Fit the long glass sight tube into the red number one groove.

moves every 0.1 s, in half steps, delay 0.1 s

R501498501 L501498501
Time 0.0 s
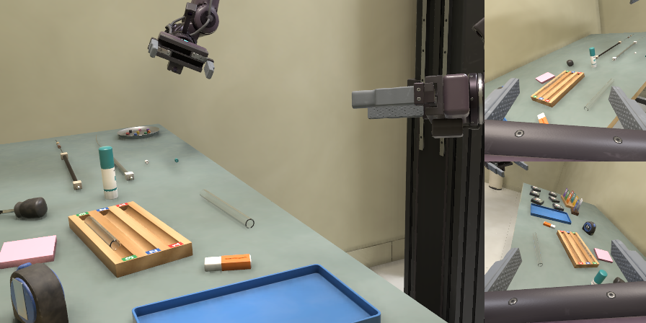C516 R466531546512515402411457482110e494447630 L536537439406507534534531589110e623456424

hold
hold
R503500500
hold
hold
hold
L503500500
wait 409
L493498507497500497500
L483498517494502492493
L471498527489506482500
L463498536484508475485
L459496541483508471500
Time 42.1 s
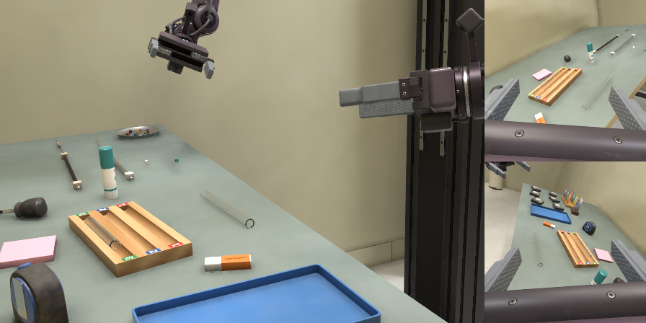C516 R466530546512515402411457483110e494447630 L531537444408518535540533586097e620449418

L459496544481508470493
L460496545481508470500
L460496545483508471493
L460496542483508471500
L459496541481508470492
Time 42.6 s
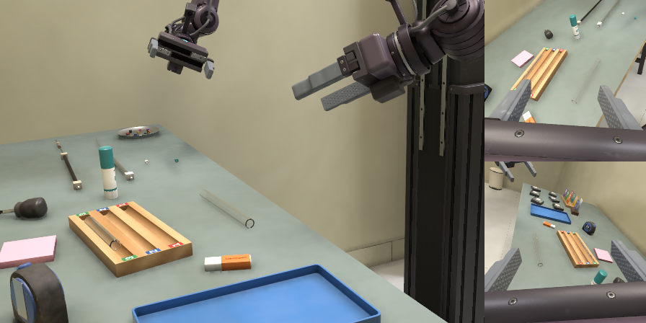C516 R466530546512515402411457482110e494447630 L518536456420549536555533577081e616442413

L459494541481510470500
L460494539481510470493
L461494541481508470500
L461494541483508471493
L463494539483508471500
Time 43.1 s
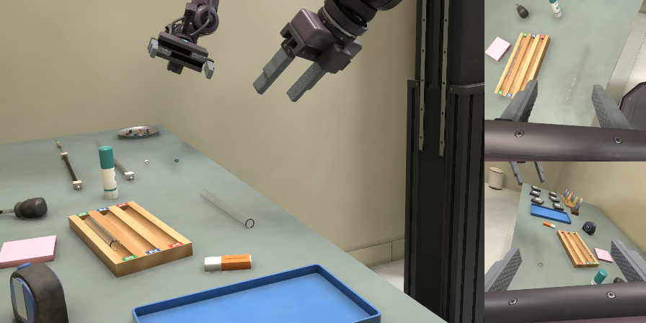C516 R466531546512515402411457483110e494447630 L506535468441575530570529566060e605449412

L461494538481508470492
L461492538481508470500
L461492538481508470493
L463494539481508470500
L464492540481508470500
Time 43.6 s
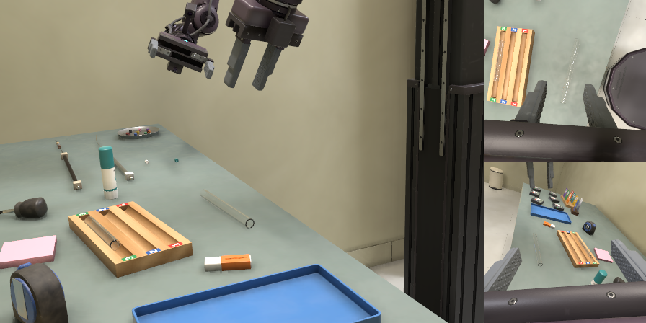C516 R466531546512515402411457483110e494447630 L495533478466592519581518556044e575462420

L464492540482508468500e351494560
L466492539482508468500e349466562
L468490533483508471500e365454565
L474490530484506475500e386442562
L481492521488504484500e419446549
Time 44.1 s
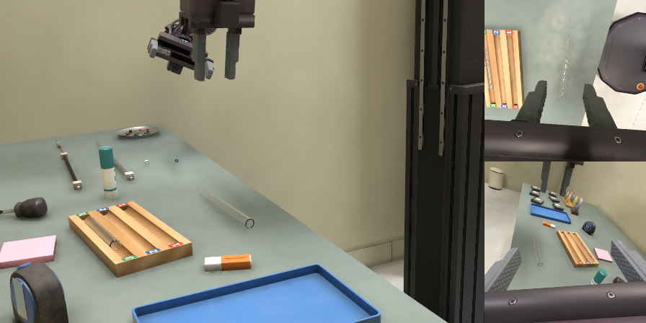C516 R466531546512514402411458483110e494447630 L484531489494600504588503547044e538453437

L489492509494502492500e454466531
L499496504498502496500e478484516
Le492496509
hold
hold
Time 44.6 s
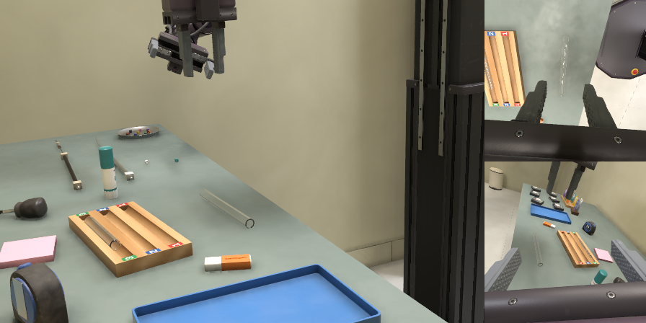C516 R466530546512515402411457483110e494447630 L481530491500600500589500546044e532449440

hold
hold
L504498498
hold
L505498497
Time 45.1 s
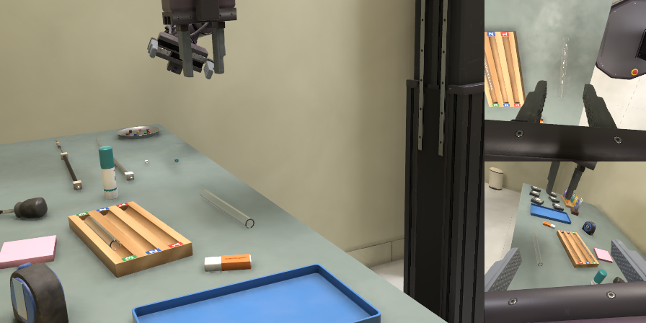C516 R466531546512514402411457483110e494447630 L481530491500600500589500545044e533449440

hold
L503498500
hold
hold
hold
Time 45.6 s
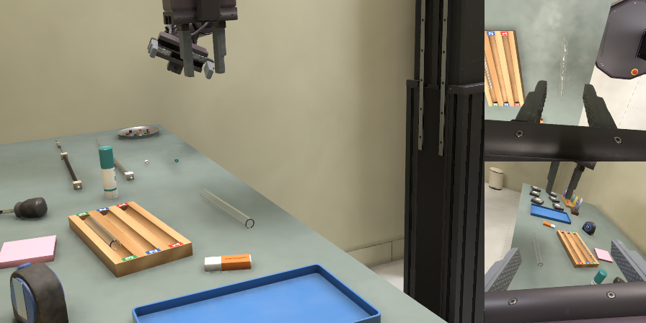C516 R466531546512514402411457483110e494447630 L481530491500600500589500546044e533449440

L504500498
R503496500e499502501 L504506498e497506503
Re498504506 L504512498e497512503
Re498504509 L503516500e497518503
R501496499e499504510 L503520500e497522503
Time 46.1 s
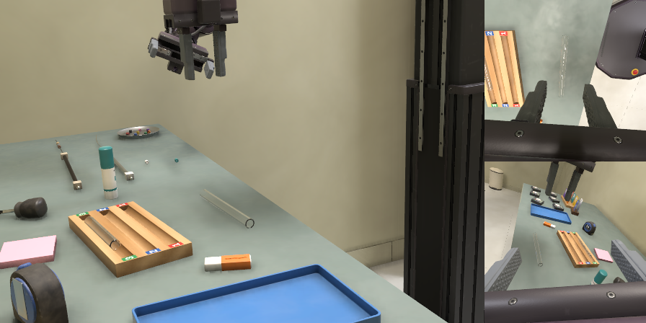C516 R466531547512515402411458482110e494447631 L482532491500600500589500546044e533452440

Re501506511 L503526500e497528503
Re499508513 L503530500e497532503
Re501508514 L503534500e497534503
Re504510514 L503536500e497536503
Re505510515 L503538497e497538503
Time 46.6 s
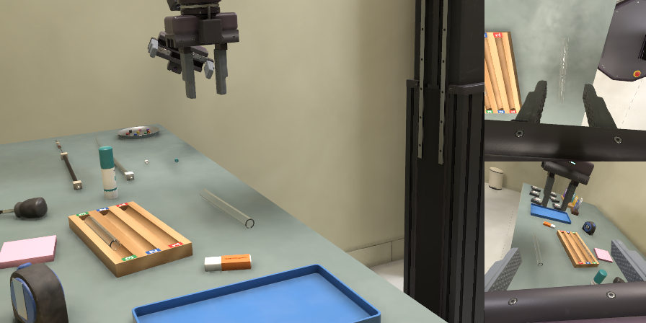C516 R466530546512515402411458483110e495449636 L482541491500600500589500546044e532461440

Re507512514 L503538497e497540503
Re507512514 L503538500e497540503
Re509514514 L503538500e497540503
Re511516512 L503538500e497540503
Re511516512 L504536498e497538503
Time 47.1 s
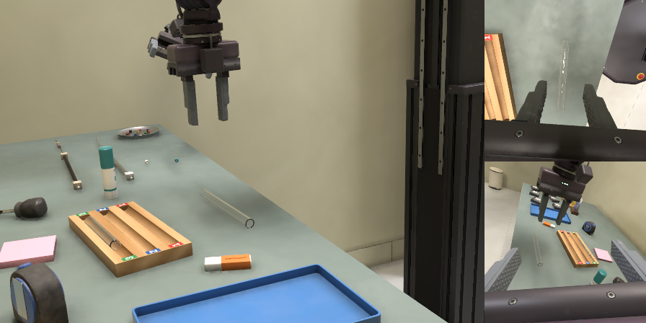C516 R466530546512515402411458483110e498451640 L481553491500600500589500545044e532472440

Re509514511 L504532498e497534503
Re507514507 L501528499e497530503
Re506514505 L503524500e497526503
L503518500e497520503
R503500500 L503514500e499514504
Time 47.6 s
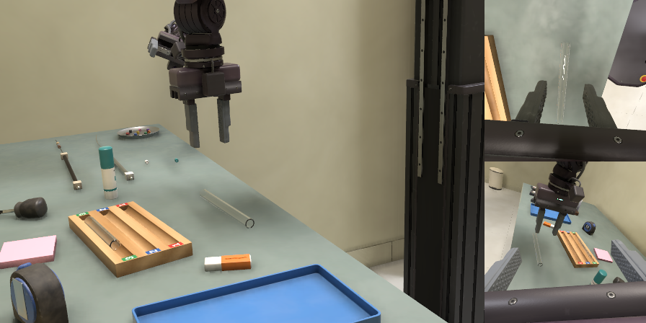C516 R466530546512515402411457483110e501454643 L482561491500600500589500545044e532480440

L503508500e499508504
hold
hold
hold
hold
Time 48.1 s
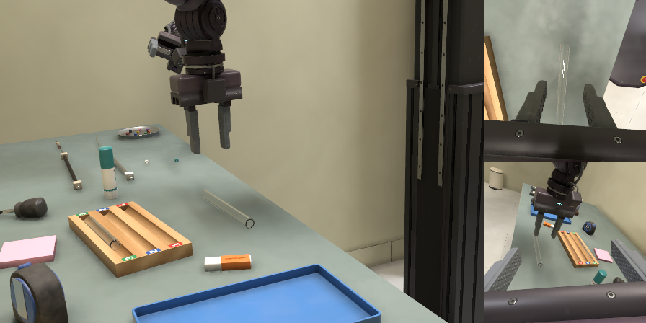C516 R466530546512515402411457483110e501454643 L482562491500600500589500545044e532481440

hold
hold
hold
hold
hold
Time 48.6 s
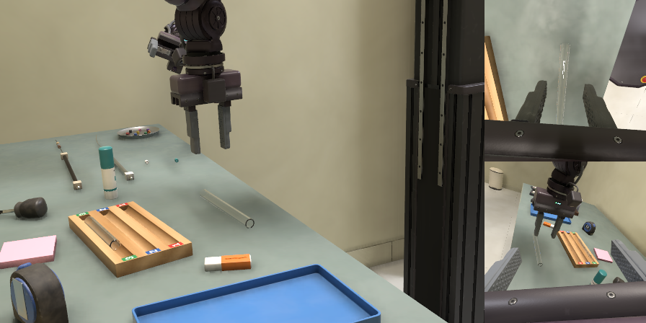C516 R466530546512515402411457483110e501455643 L482563491500600500589500546044e533481440

hold
hold
hold
hold
hold
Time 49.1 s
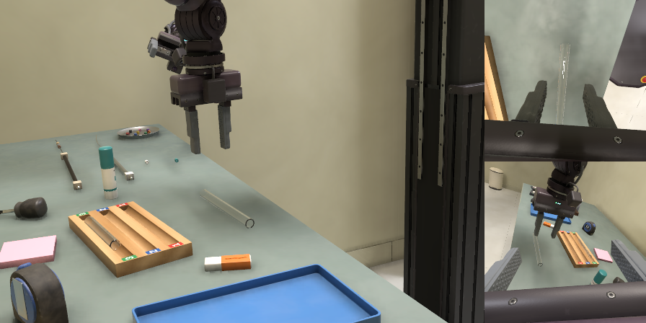C516 R466530546512515402411457483110e501455643 L482563491500600500589500546044e533481440

hold
hold
hold
hold
hold
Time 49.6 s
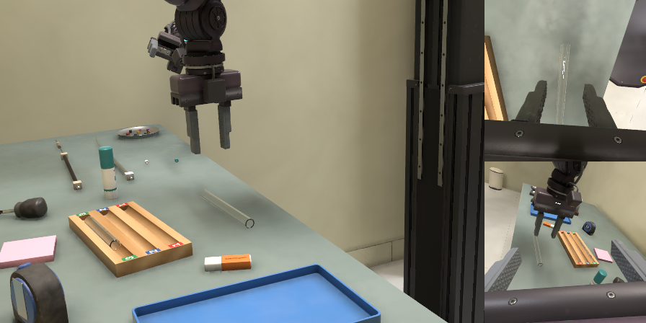C516 R466530546512514402411457483110e501455643 L482563491500600500589500546044e533481440

hold
hold
hold
hold
hold
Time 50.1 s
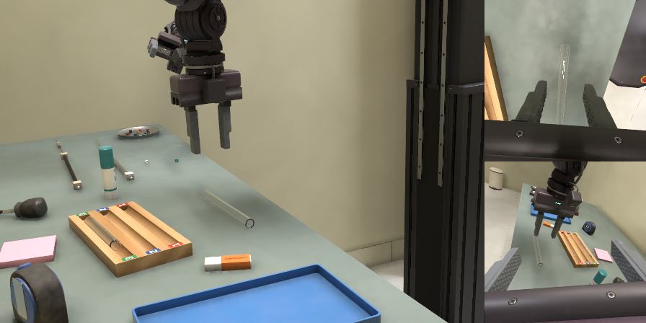C516 R466530546512514402411457483110e501455643 L482563491500600500589500546044e533481440

hold
hold
hold
hold
hold
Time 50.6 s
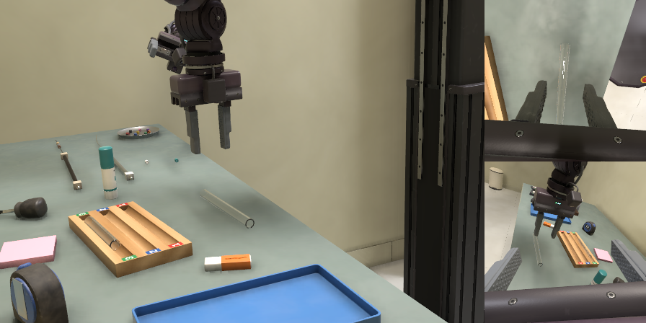C516 R466530546512515402411457483110e501455643 L482563491500600500589500546044e533481440

hold
hold
hold
hold
hold
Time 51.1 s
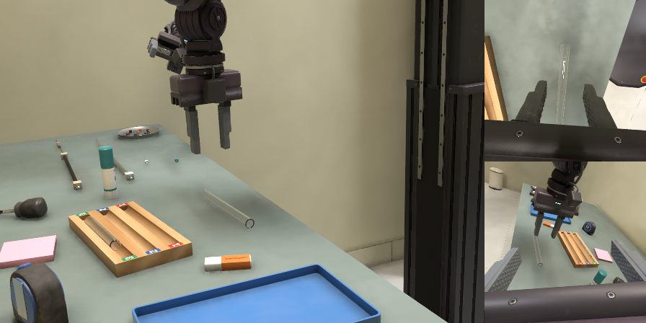C516 R466530546512515402411457483110e501455643 L482563491500600500589500546044e533481440

hold
hold
hold
hold
hold
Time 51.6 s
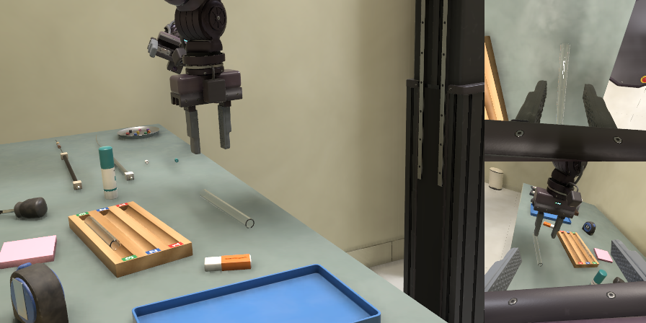C516 R466530546512515402411457483110e501455643 L482563491500600500589500546044e533481440

hold
hold
hold
hold
hold
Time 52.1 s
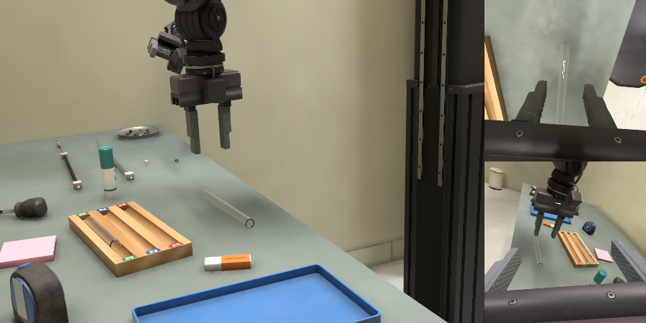C516 R466530546512515402411457483110e501455643 L482563491500600500589500546044e533481440

hold
hold
hold
hold
hold
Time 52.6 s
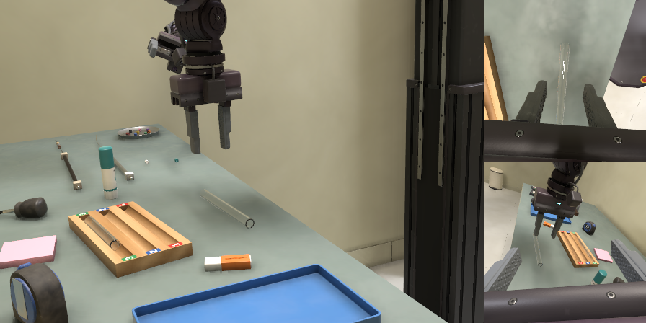C516 R466530546512515402411457483110e501455643 L482563491500600500589500546044e533481440

hold
hold
hold
hold
hold
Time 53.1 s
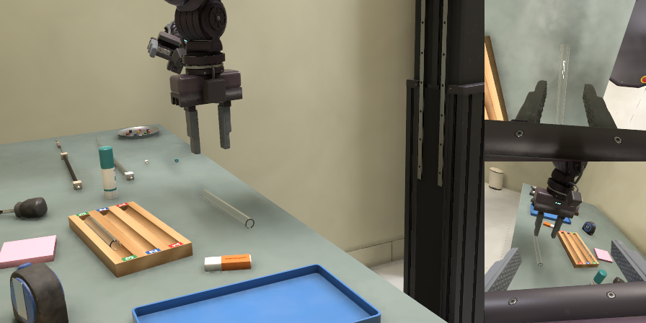C516 R466530546512515402411457483110e501455643 L482563491500600500589500546044e533481440

hold
hold
hold
hold
hold
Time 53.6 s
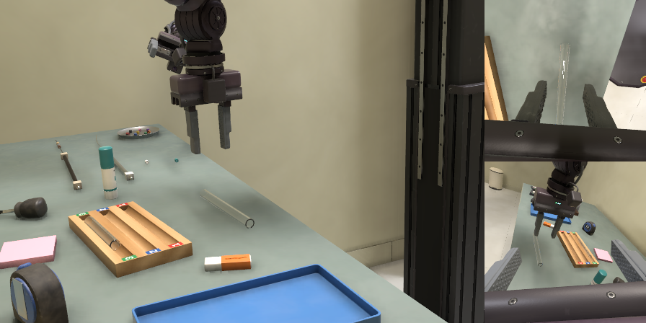C516 R466530546512515402411457483110e501455643 L482563491500600500589500546044e533481440

hold
hold
hold
hold
hold
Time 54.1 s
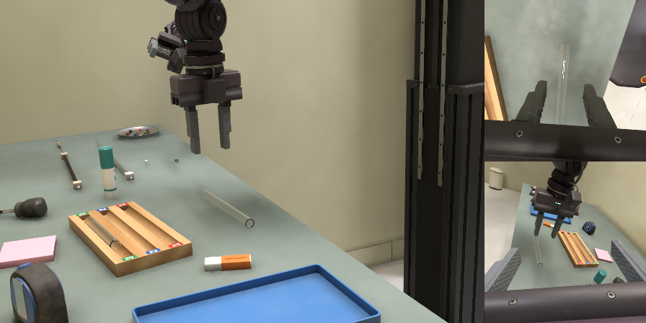C516 R466530546512515402411457483110e501455643 L482563491500600500589500546044e533481440

hold
hold
hold
hold
hold
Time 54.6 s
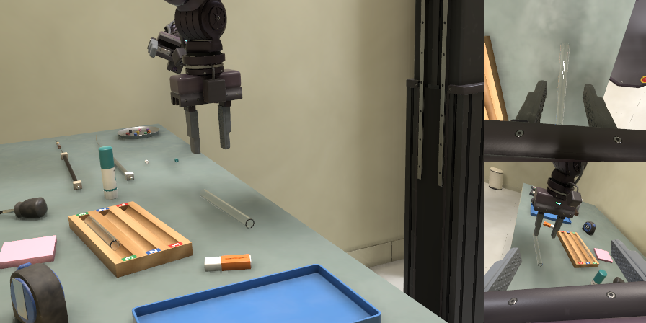C516 R466530546512515402411457483110e501455643 L482563491500600500589500546044e533481440

hold
hold
hold
hold
hold
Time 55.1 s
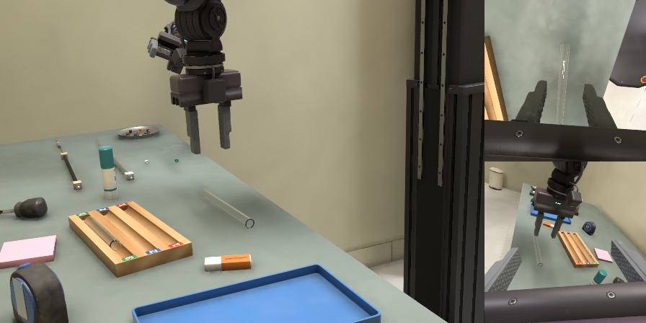C516 R466530546512515402411457483110e501455643 L482563491500600500589500546044e533481440

hold
hold
hold
hold
hold
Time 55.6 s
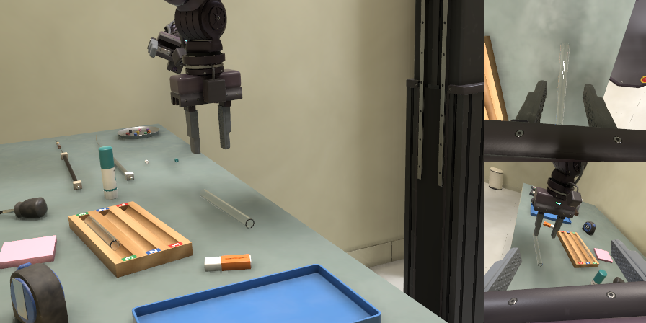C516 R466530546512515402411457483110e501455643 L482563491500600500589500546044e533481440

hold
hold
hold
hold
hold
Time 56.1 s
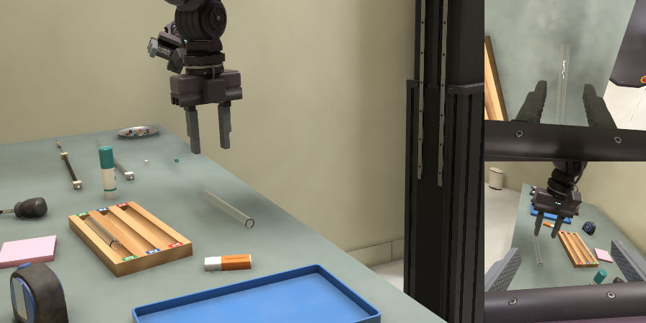C516 R466530546512515402411457483110e501455643 L482563491500600500589500546044e533481440

hold
hold
hold
hold
hold
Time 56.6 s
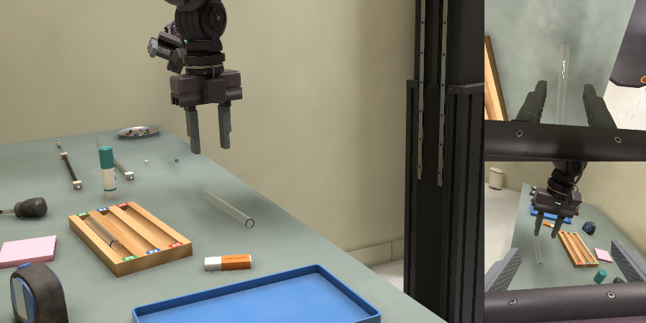C516 R466530546512515402411457483110e501455643 L482563491500600500589500546044e533481440

hold
hold
hold
hold
hold
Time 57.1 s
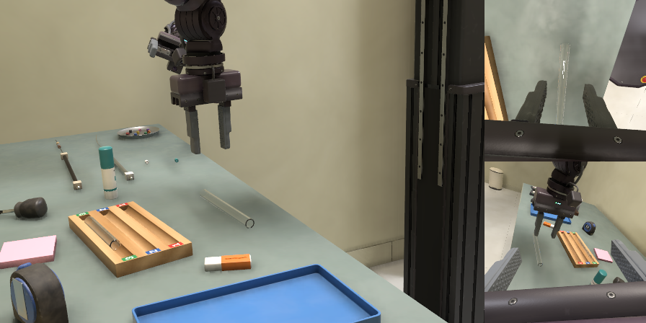C516 R466530546512515402411457483110e501455643 L482563491500600500589500546044e533481440

hold
hold
hold
L505504494
L508512485e501492490
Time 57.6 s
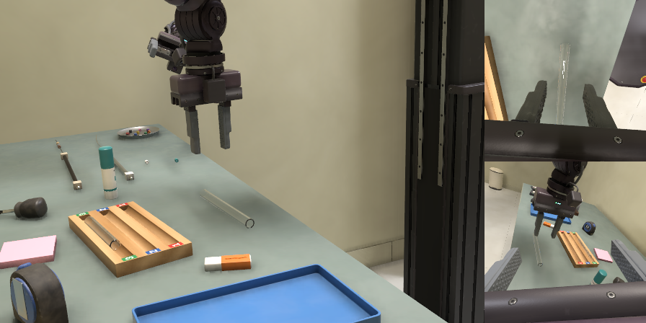C516 R466530546512514402411457483110e501455643 L482563491500600500589500545044e533481440

L515526474500498500500e504484480
L519534463e508480473
L521540458e510478471
L523542456e514490475
L522540460501498501500e520506480
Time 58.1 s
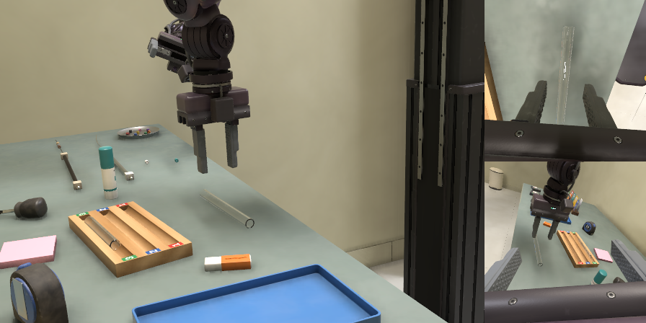C516 R466530546512515402411457483110e501455643 L486572482500600500589500546044e535477433

L519538469e516510488
L513536479e511512496
L506534490
L504528496
L501520501499500501469
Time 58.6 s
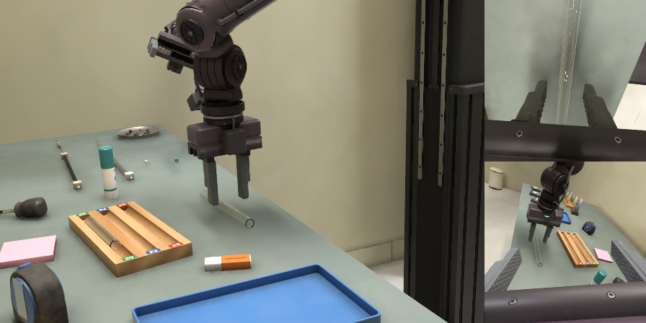C516 R466530546512515402411457483110e501455643 L489582476500600500588500547044e539480432

L501514501
L501508501500500500500
hold
hold
hold
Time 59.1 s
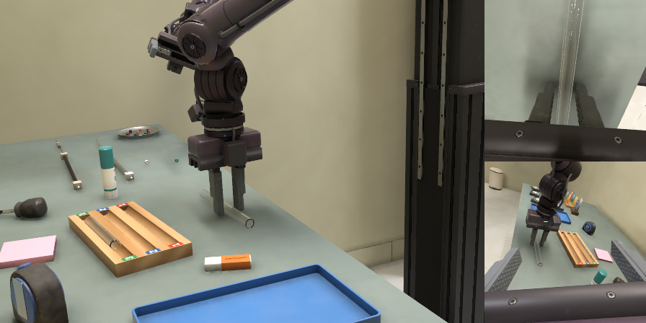C516 R466530546512515402411457483110e501455643 L489585476500600500588500547015e538481433

hold
hold
L503500500500500500497
hold
hold
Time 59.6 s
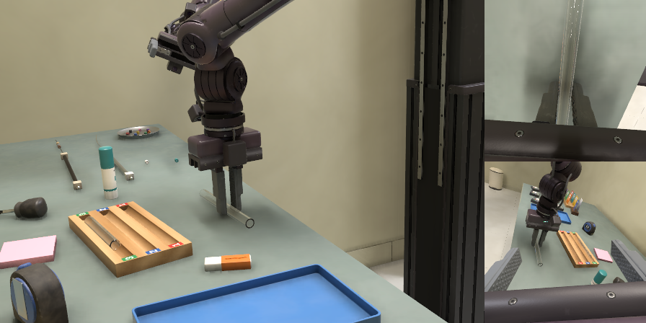C516 R466530546512514402411457483110e501455643 L489585476500600500588500547015e538482433

hold
hold
L503488500
L503474500
L498452496
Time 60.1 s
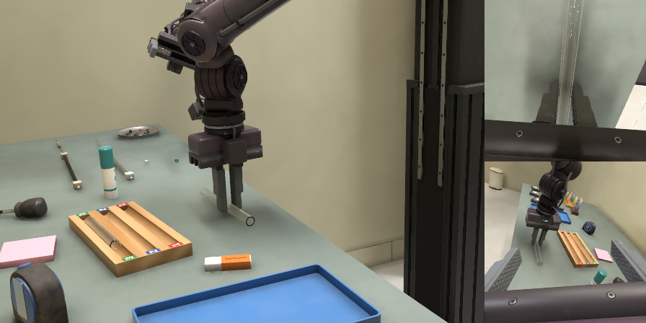C516 R466530546512514402411457483110e501455643 L489583476500600500588500547015e538480432

L491436492
L469436475500498500500
L446450458500496500500
L429472448500494500500
L421490444500494500500
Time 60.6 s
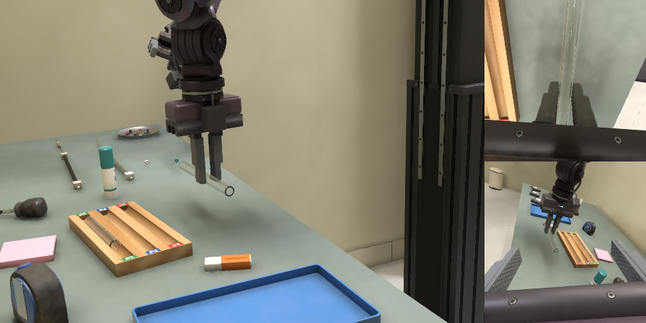C516 R466530546512515402411457483110e501455643 L477569468500600500587500550015e535473431

L424500444500494500500
L432506448500496500500
L448518459501498501500
L467528474500498503500
L486526485499498501500
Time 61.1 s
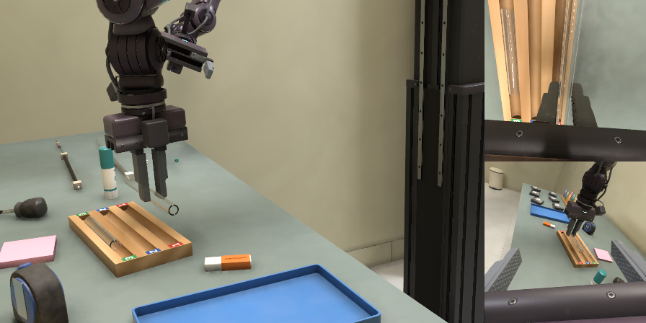C516 R466530546512515402411457483110e501455643 L460573456500600501585499553015e526473443

L497516495
L503508500
L506502500
hold
hold
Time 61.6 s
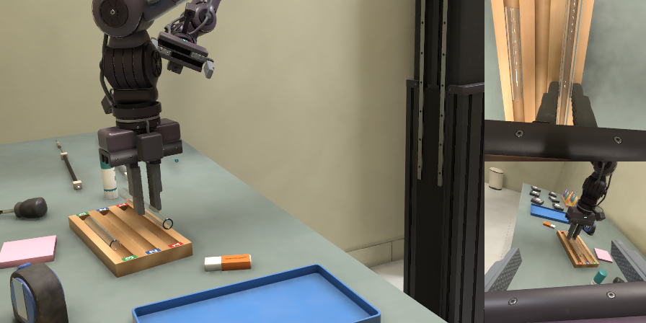C516 R466530546512515402411457483110e501455643 L459576455500600500585500553015e525474446

hold
hold
hold
L506498500
hold
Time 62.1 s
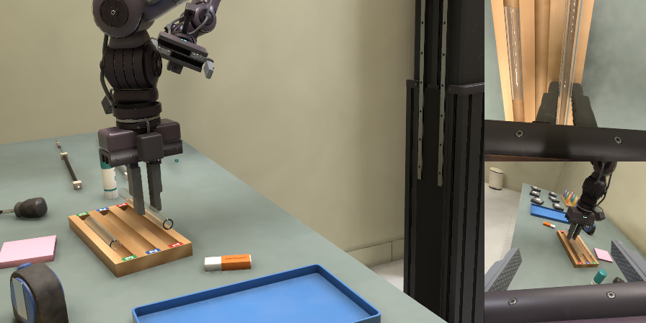C516 R466530546512514402411457483110e501455643 L459576455500600500585500553015e525474446

hold
hold
hold
hold
hold
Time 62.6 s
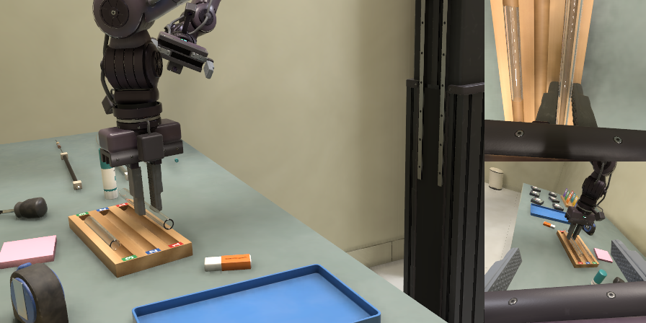C516 R466530546512514402411457483110e501455643 L459576455500600500585500553015e526474446

hold
hold
hold
hold
hold
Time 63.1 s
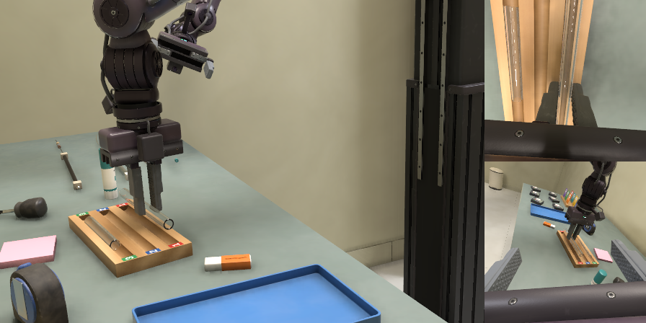C516 R466530546512514402411457483110e501455643 L459576455500600500585500553015e526474446

hold
hold
hold
hold
hold
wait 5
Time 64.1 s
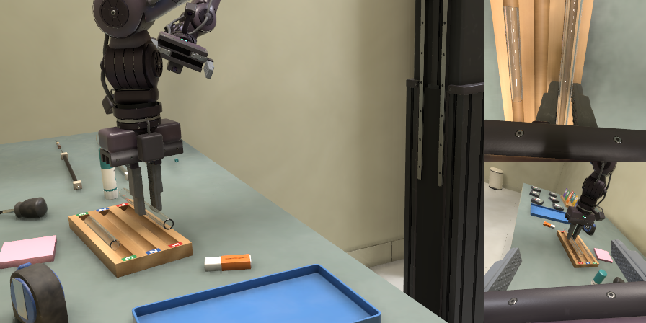C516 R466530546512515402411457483110e501455643 L459576455500600500585500553015e526474446

hold
hold
hold
hold
hold
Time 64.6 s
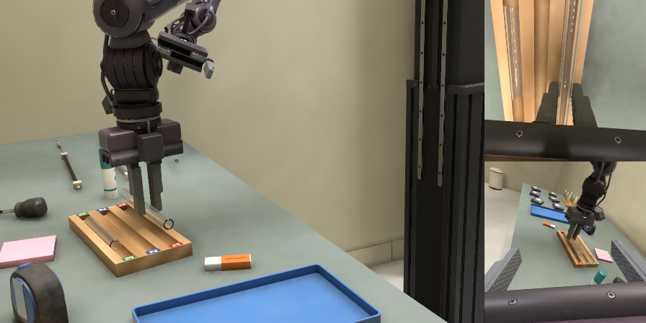C516 R466530546512515402411457483110e501455643 L459576455500600500585500553015e526474446

hold
hold
hold
hold
hold
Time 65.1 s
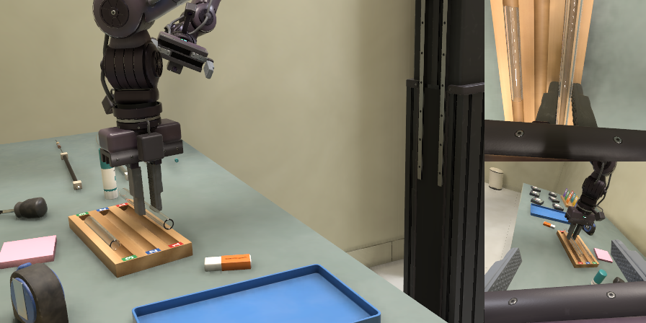C516 R466530546512515402411457483110e501455643 L459576455500600500585500553015e526474446

hold
hold
hold
hold
hold
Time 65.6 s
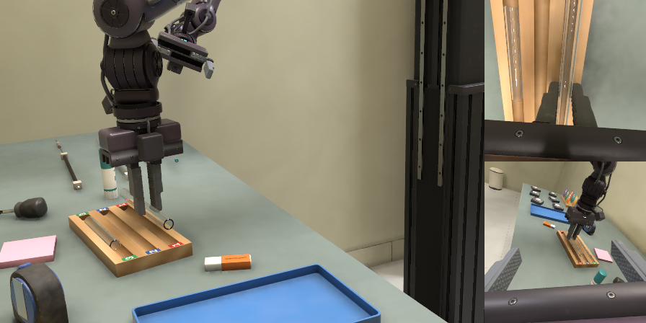C516 R466530546512515402411457483110e501455643 L459576455500600500585500553015e526474446

hold
hold
hold
hold
hold
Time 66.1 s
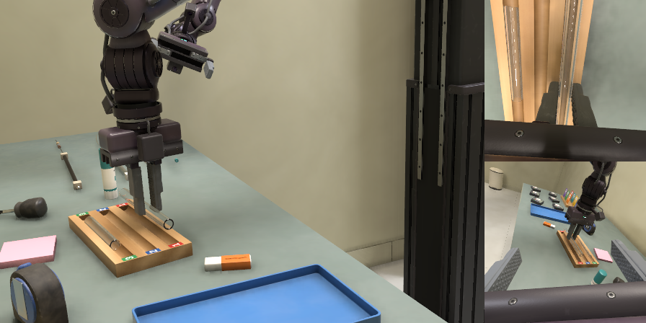C516 R466530546512515402411457483110e501455643 L459576455500600500585500553015e526474446

hold
L504506498
L504512498
L504514501
L501514501
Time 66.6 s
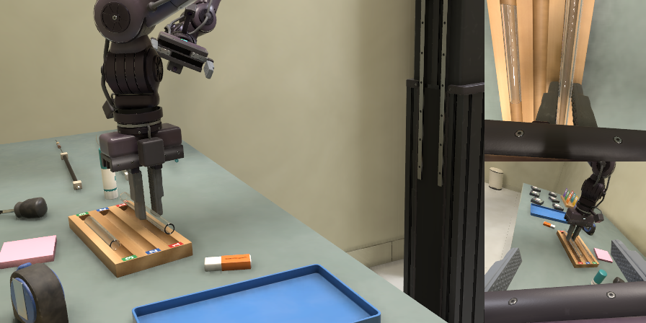C516 R466530546512515402411457483110e501455643 L459578455500600500585500553015e525475447

L503512500
L506510500
L506506500
L504502498
hold
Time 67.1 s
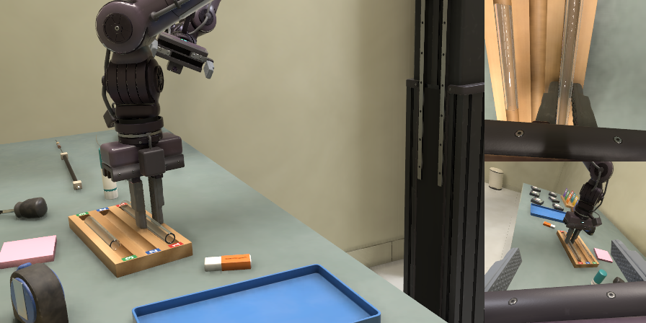C516 R466530546512515402411457483110e501455643 L459581455500600500585500553015e525477450

hold
hold
hold
L506498500500500500509
hold
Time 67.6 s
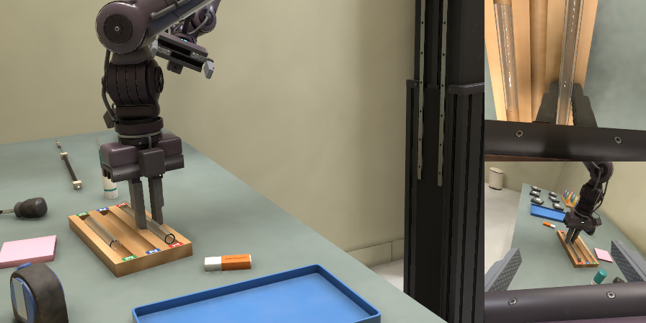C516 R466530546512515402411457483110e501455643 L459581455500600500585500553015e525477450

hold
hold
hold
hold
L503496500
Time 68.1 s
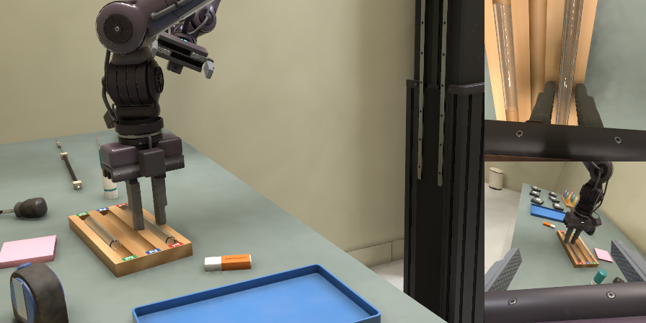C516 R466530546512515402411457483110e501455643 L459582455500600500585500553024e525477450

L503490500
L504482501499500501540
L506468500500500500540
L506450500501500501540
L504430498501500501540
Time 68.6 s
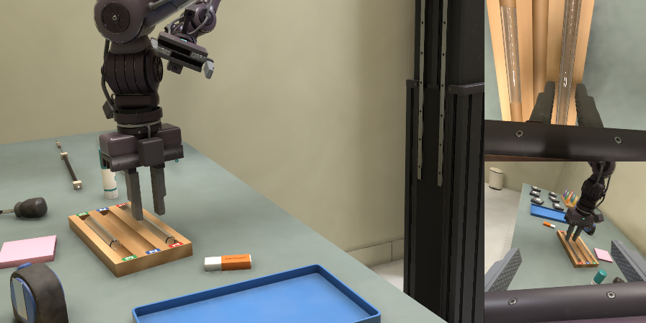C516 R466530546512514402411457483110e501455643 L459575455499600500585501553024e526473444

L506418500500500500540
L503422500500500500540
L503432500501500499540
L504450501501500499540
L504470498500500500540
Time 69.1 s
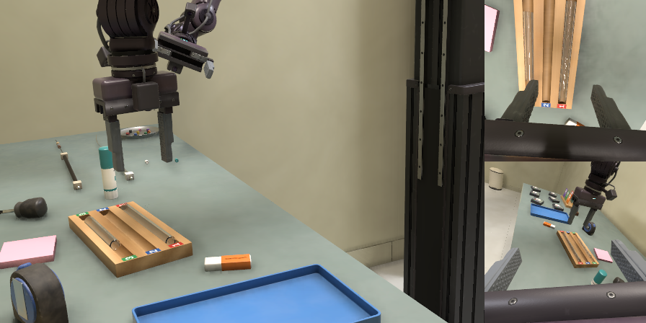C516 R466530546512514402411457483110e501455643 L459556455499600500585500553073e528464436

L504484498500500500537
hold
hold
hold
hold
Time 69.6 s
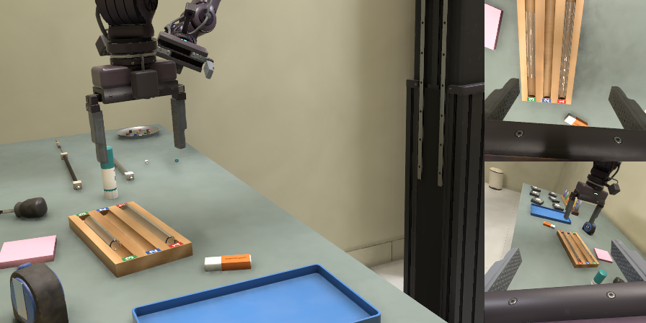C516 R466530546512514402411457483110e501455643 L459554455500600500585500553110e528463436

hold
hold
hold
hold
hold
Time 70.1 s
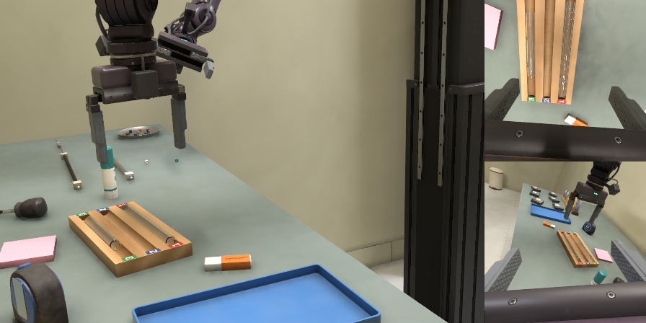C516 R466530546512515402411457483110e501455643 L459554455500600500585500553110e528463436

hold
hold
hold
hold
hold
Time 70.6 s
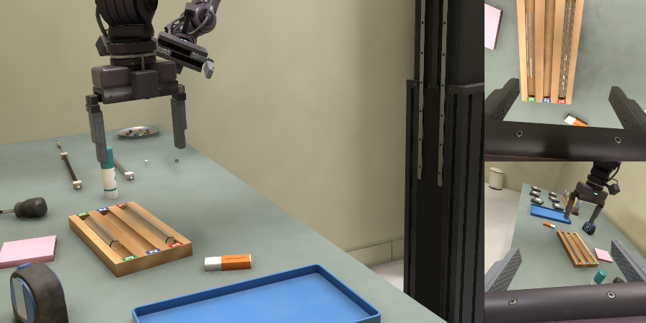C516 R466530546512515402411457483110e501455643 L459554455500600500585500553110e528463436

hold
hold
hold
hold
hold
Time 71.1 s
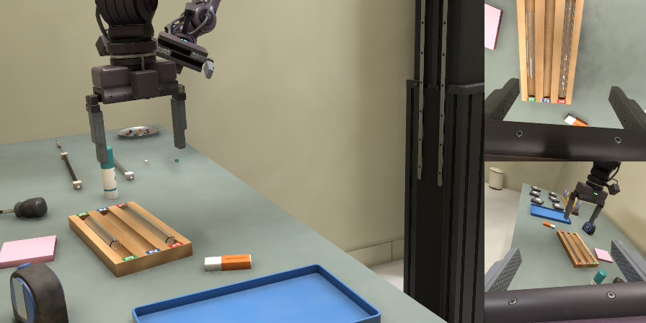C516 R466530546512515402411457483110e501455643 L459554455500600500585500553110e528463436

hold
hold
hold
hold
hold
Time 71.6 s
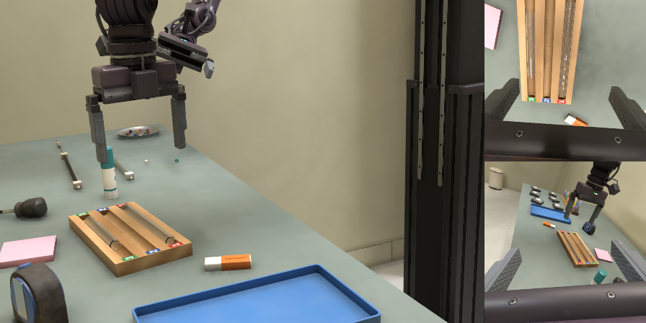C516 R466530546512515402411457483110e501455643 L459554455500600500585500553110e528463436

hold
hold
hold
hold
hold
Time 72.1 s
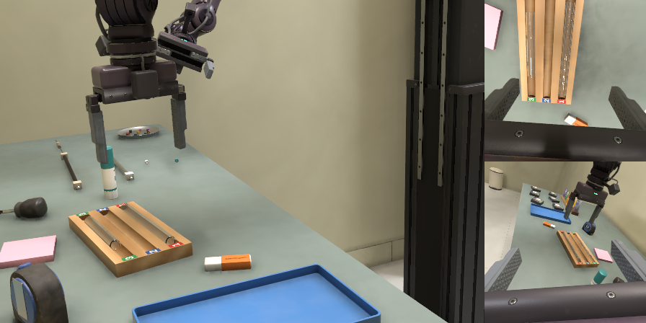C516 R466530546512514402411457483110e501455643 L459554455500600500585500553110e528463436

hold
hold
hold
hold
hold
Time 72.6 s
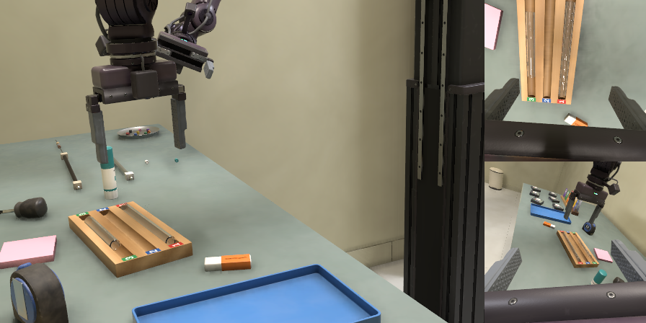C516 R466530546512515402411457483110e501455643 L459554455500600500585500553110e528463436

hold
hold
hold
hold
hold
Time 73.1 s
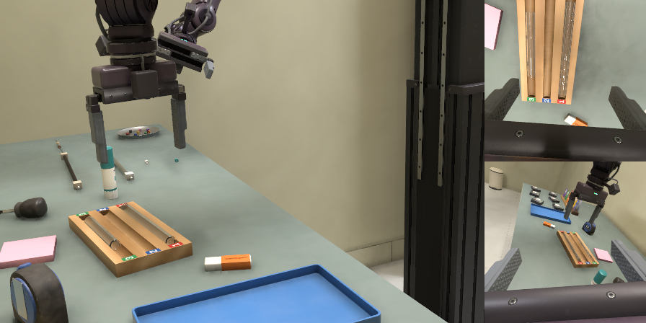C516 R466530546512515402411457483110e501455643 L459554455500600500585500553110e528463436

hold
hold
hold
hold
hold
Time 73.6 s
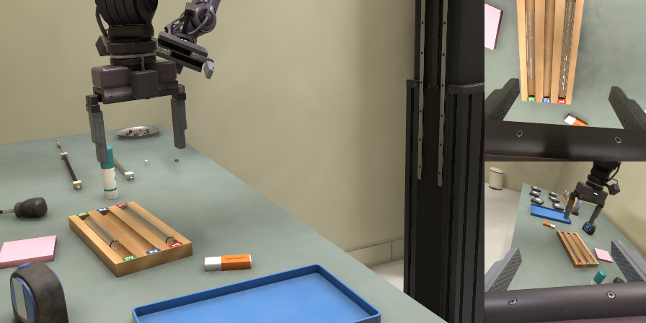C516 R466530546512515402411457483110e501455643 L459554455500600500585500553110e528463436

hold
hold
hold
hold
hold
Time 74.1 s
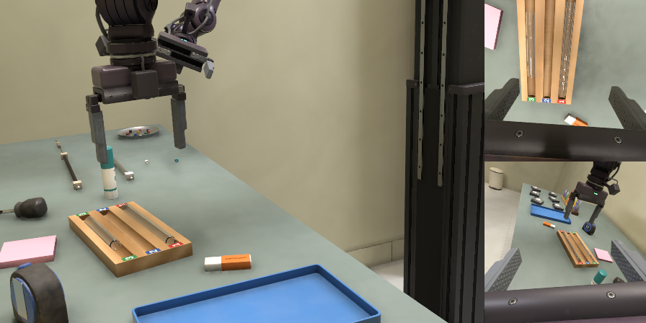C516 R466530546512515402411457483110e501455643 L459554455500600500585500553110e528463436

hold
hold
hold
hold
hold
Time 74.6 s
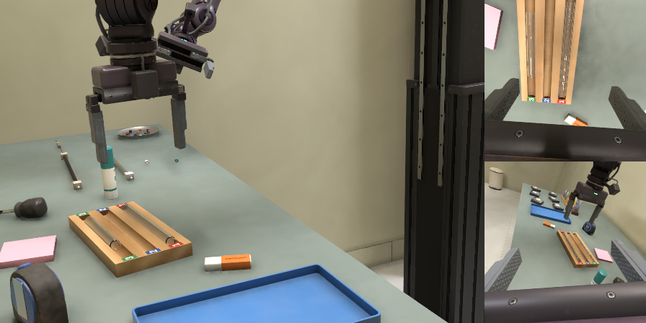C516 R466530546512515402411457483110e501455643 L459554455500600500585500553110e528463436

hold
hold
hold
hold
hold
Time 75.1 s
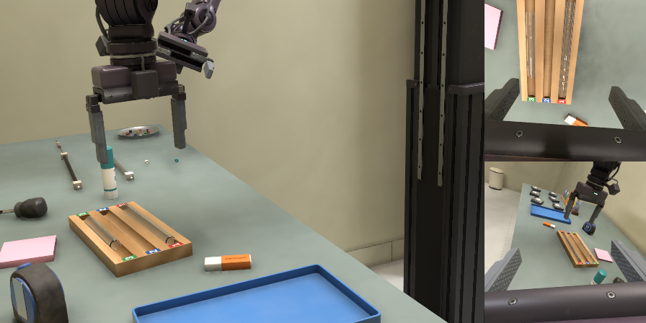C516 R466530546512515402411457483110e501455643 L459554455500600500585500553110e528463436

done
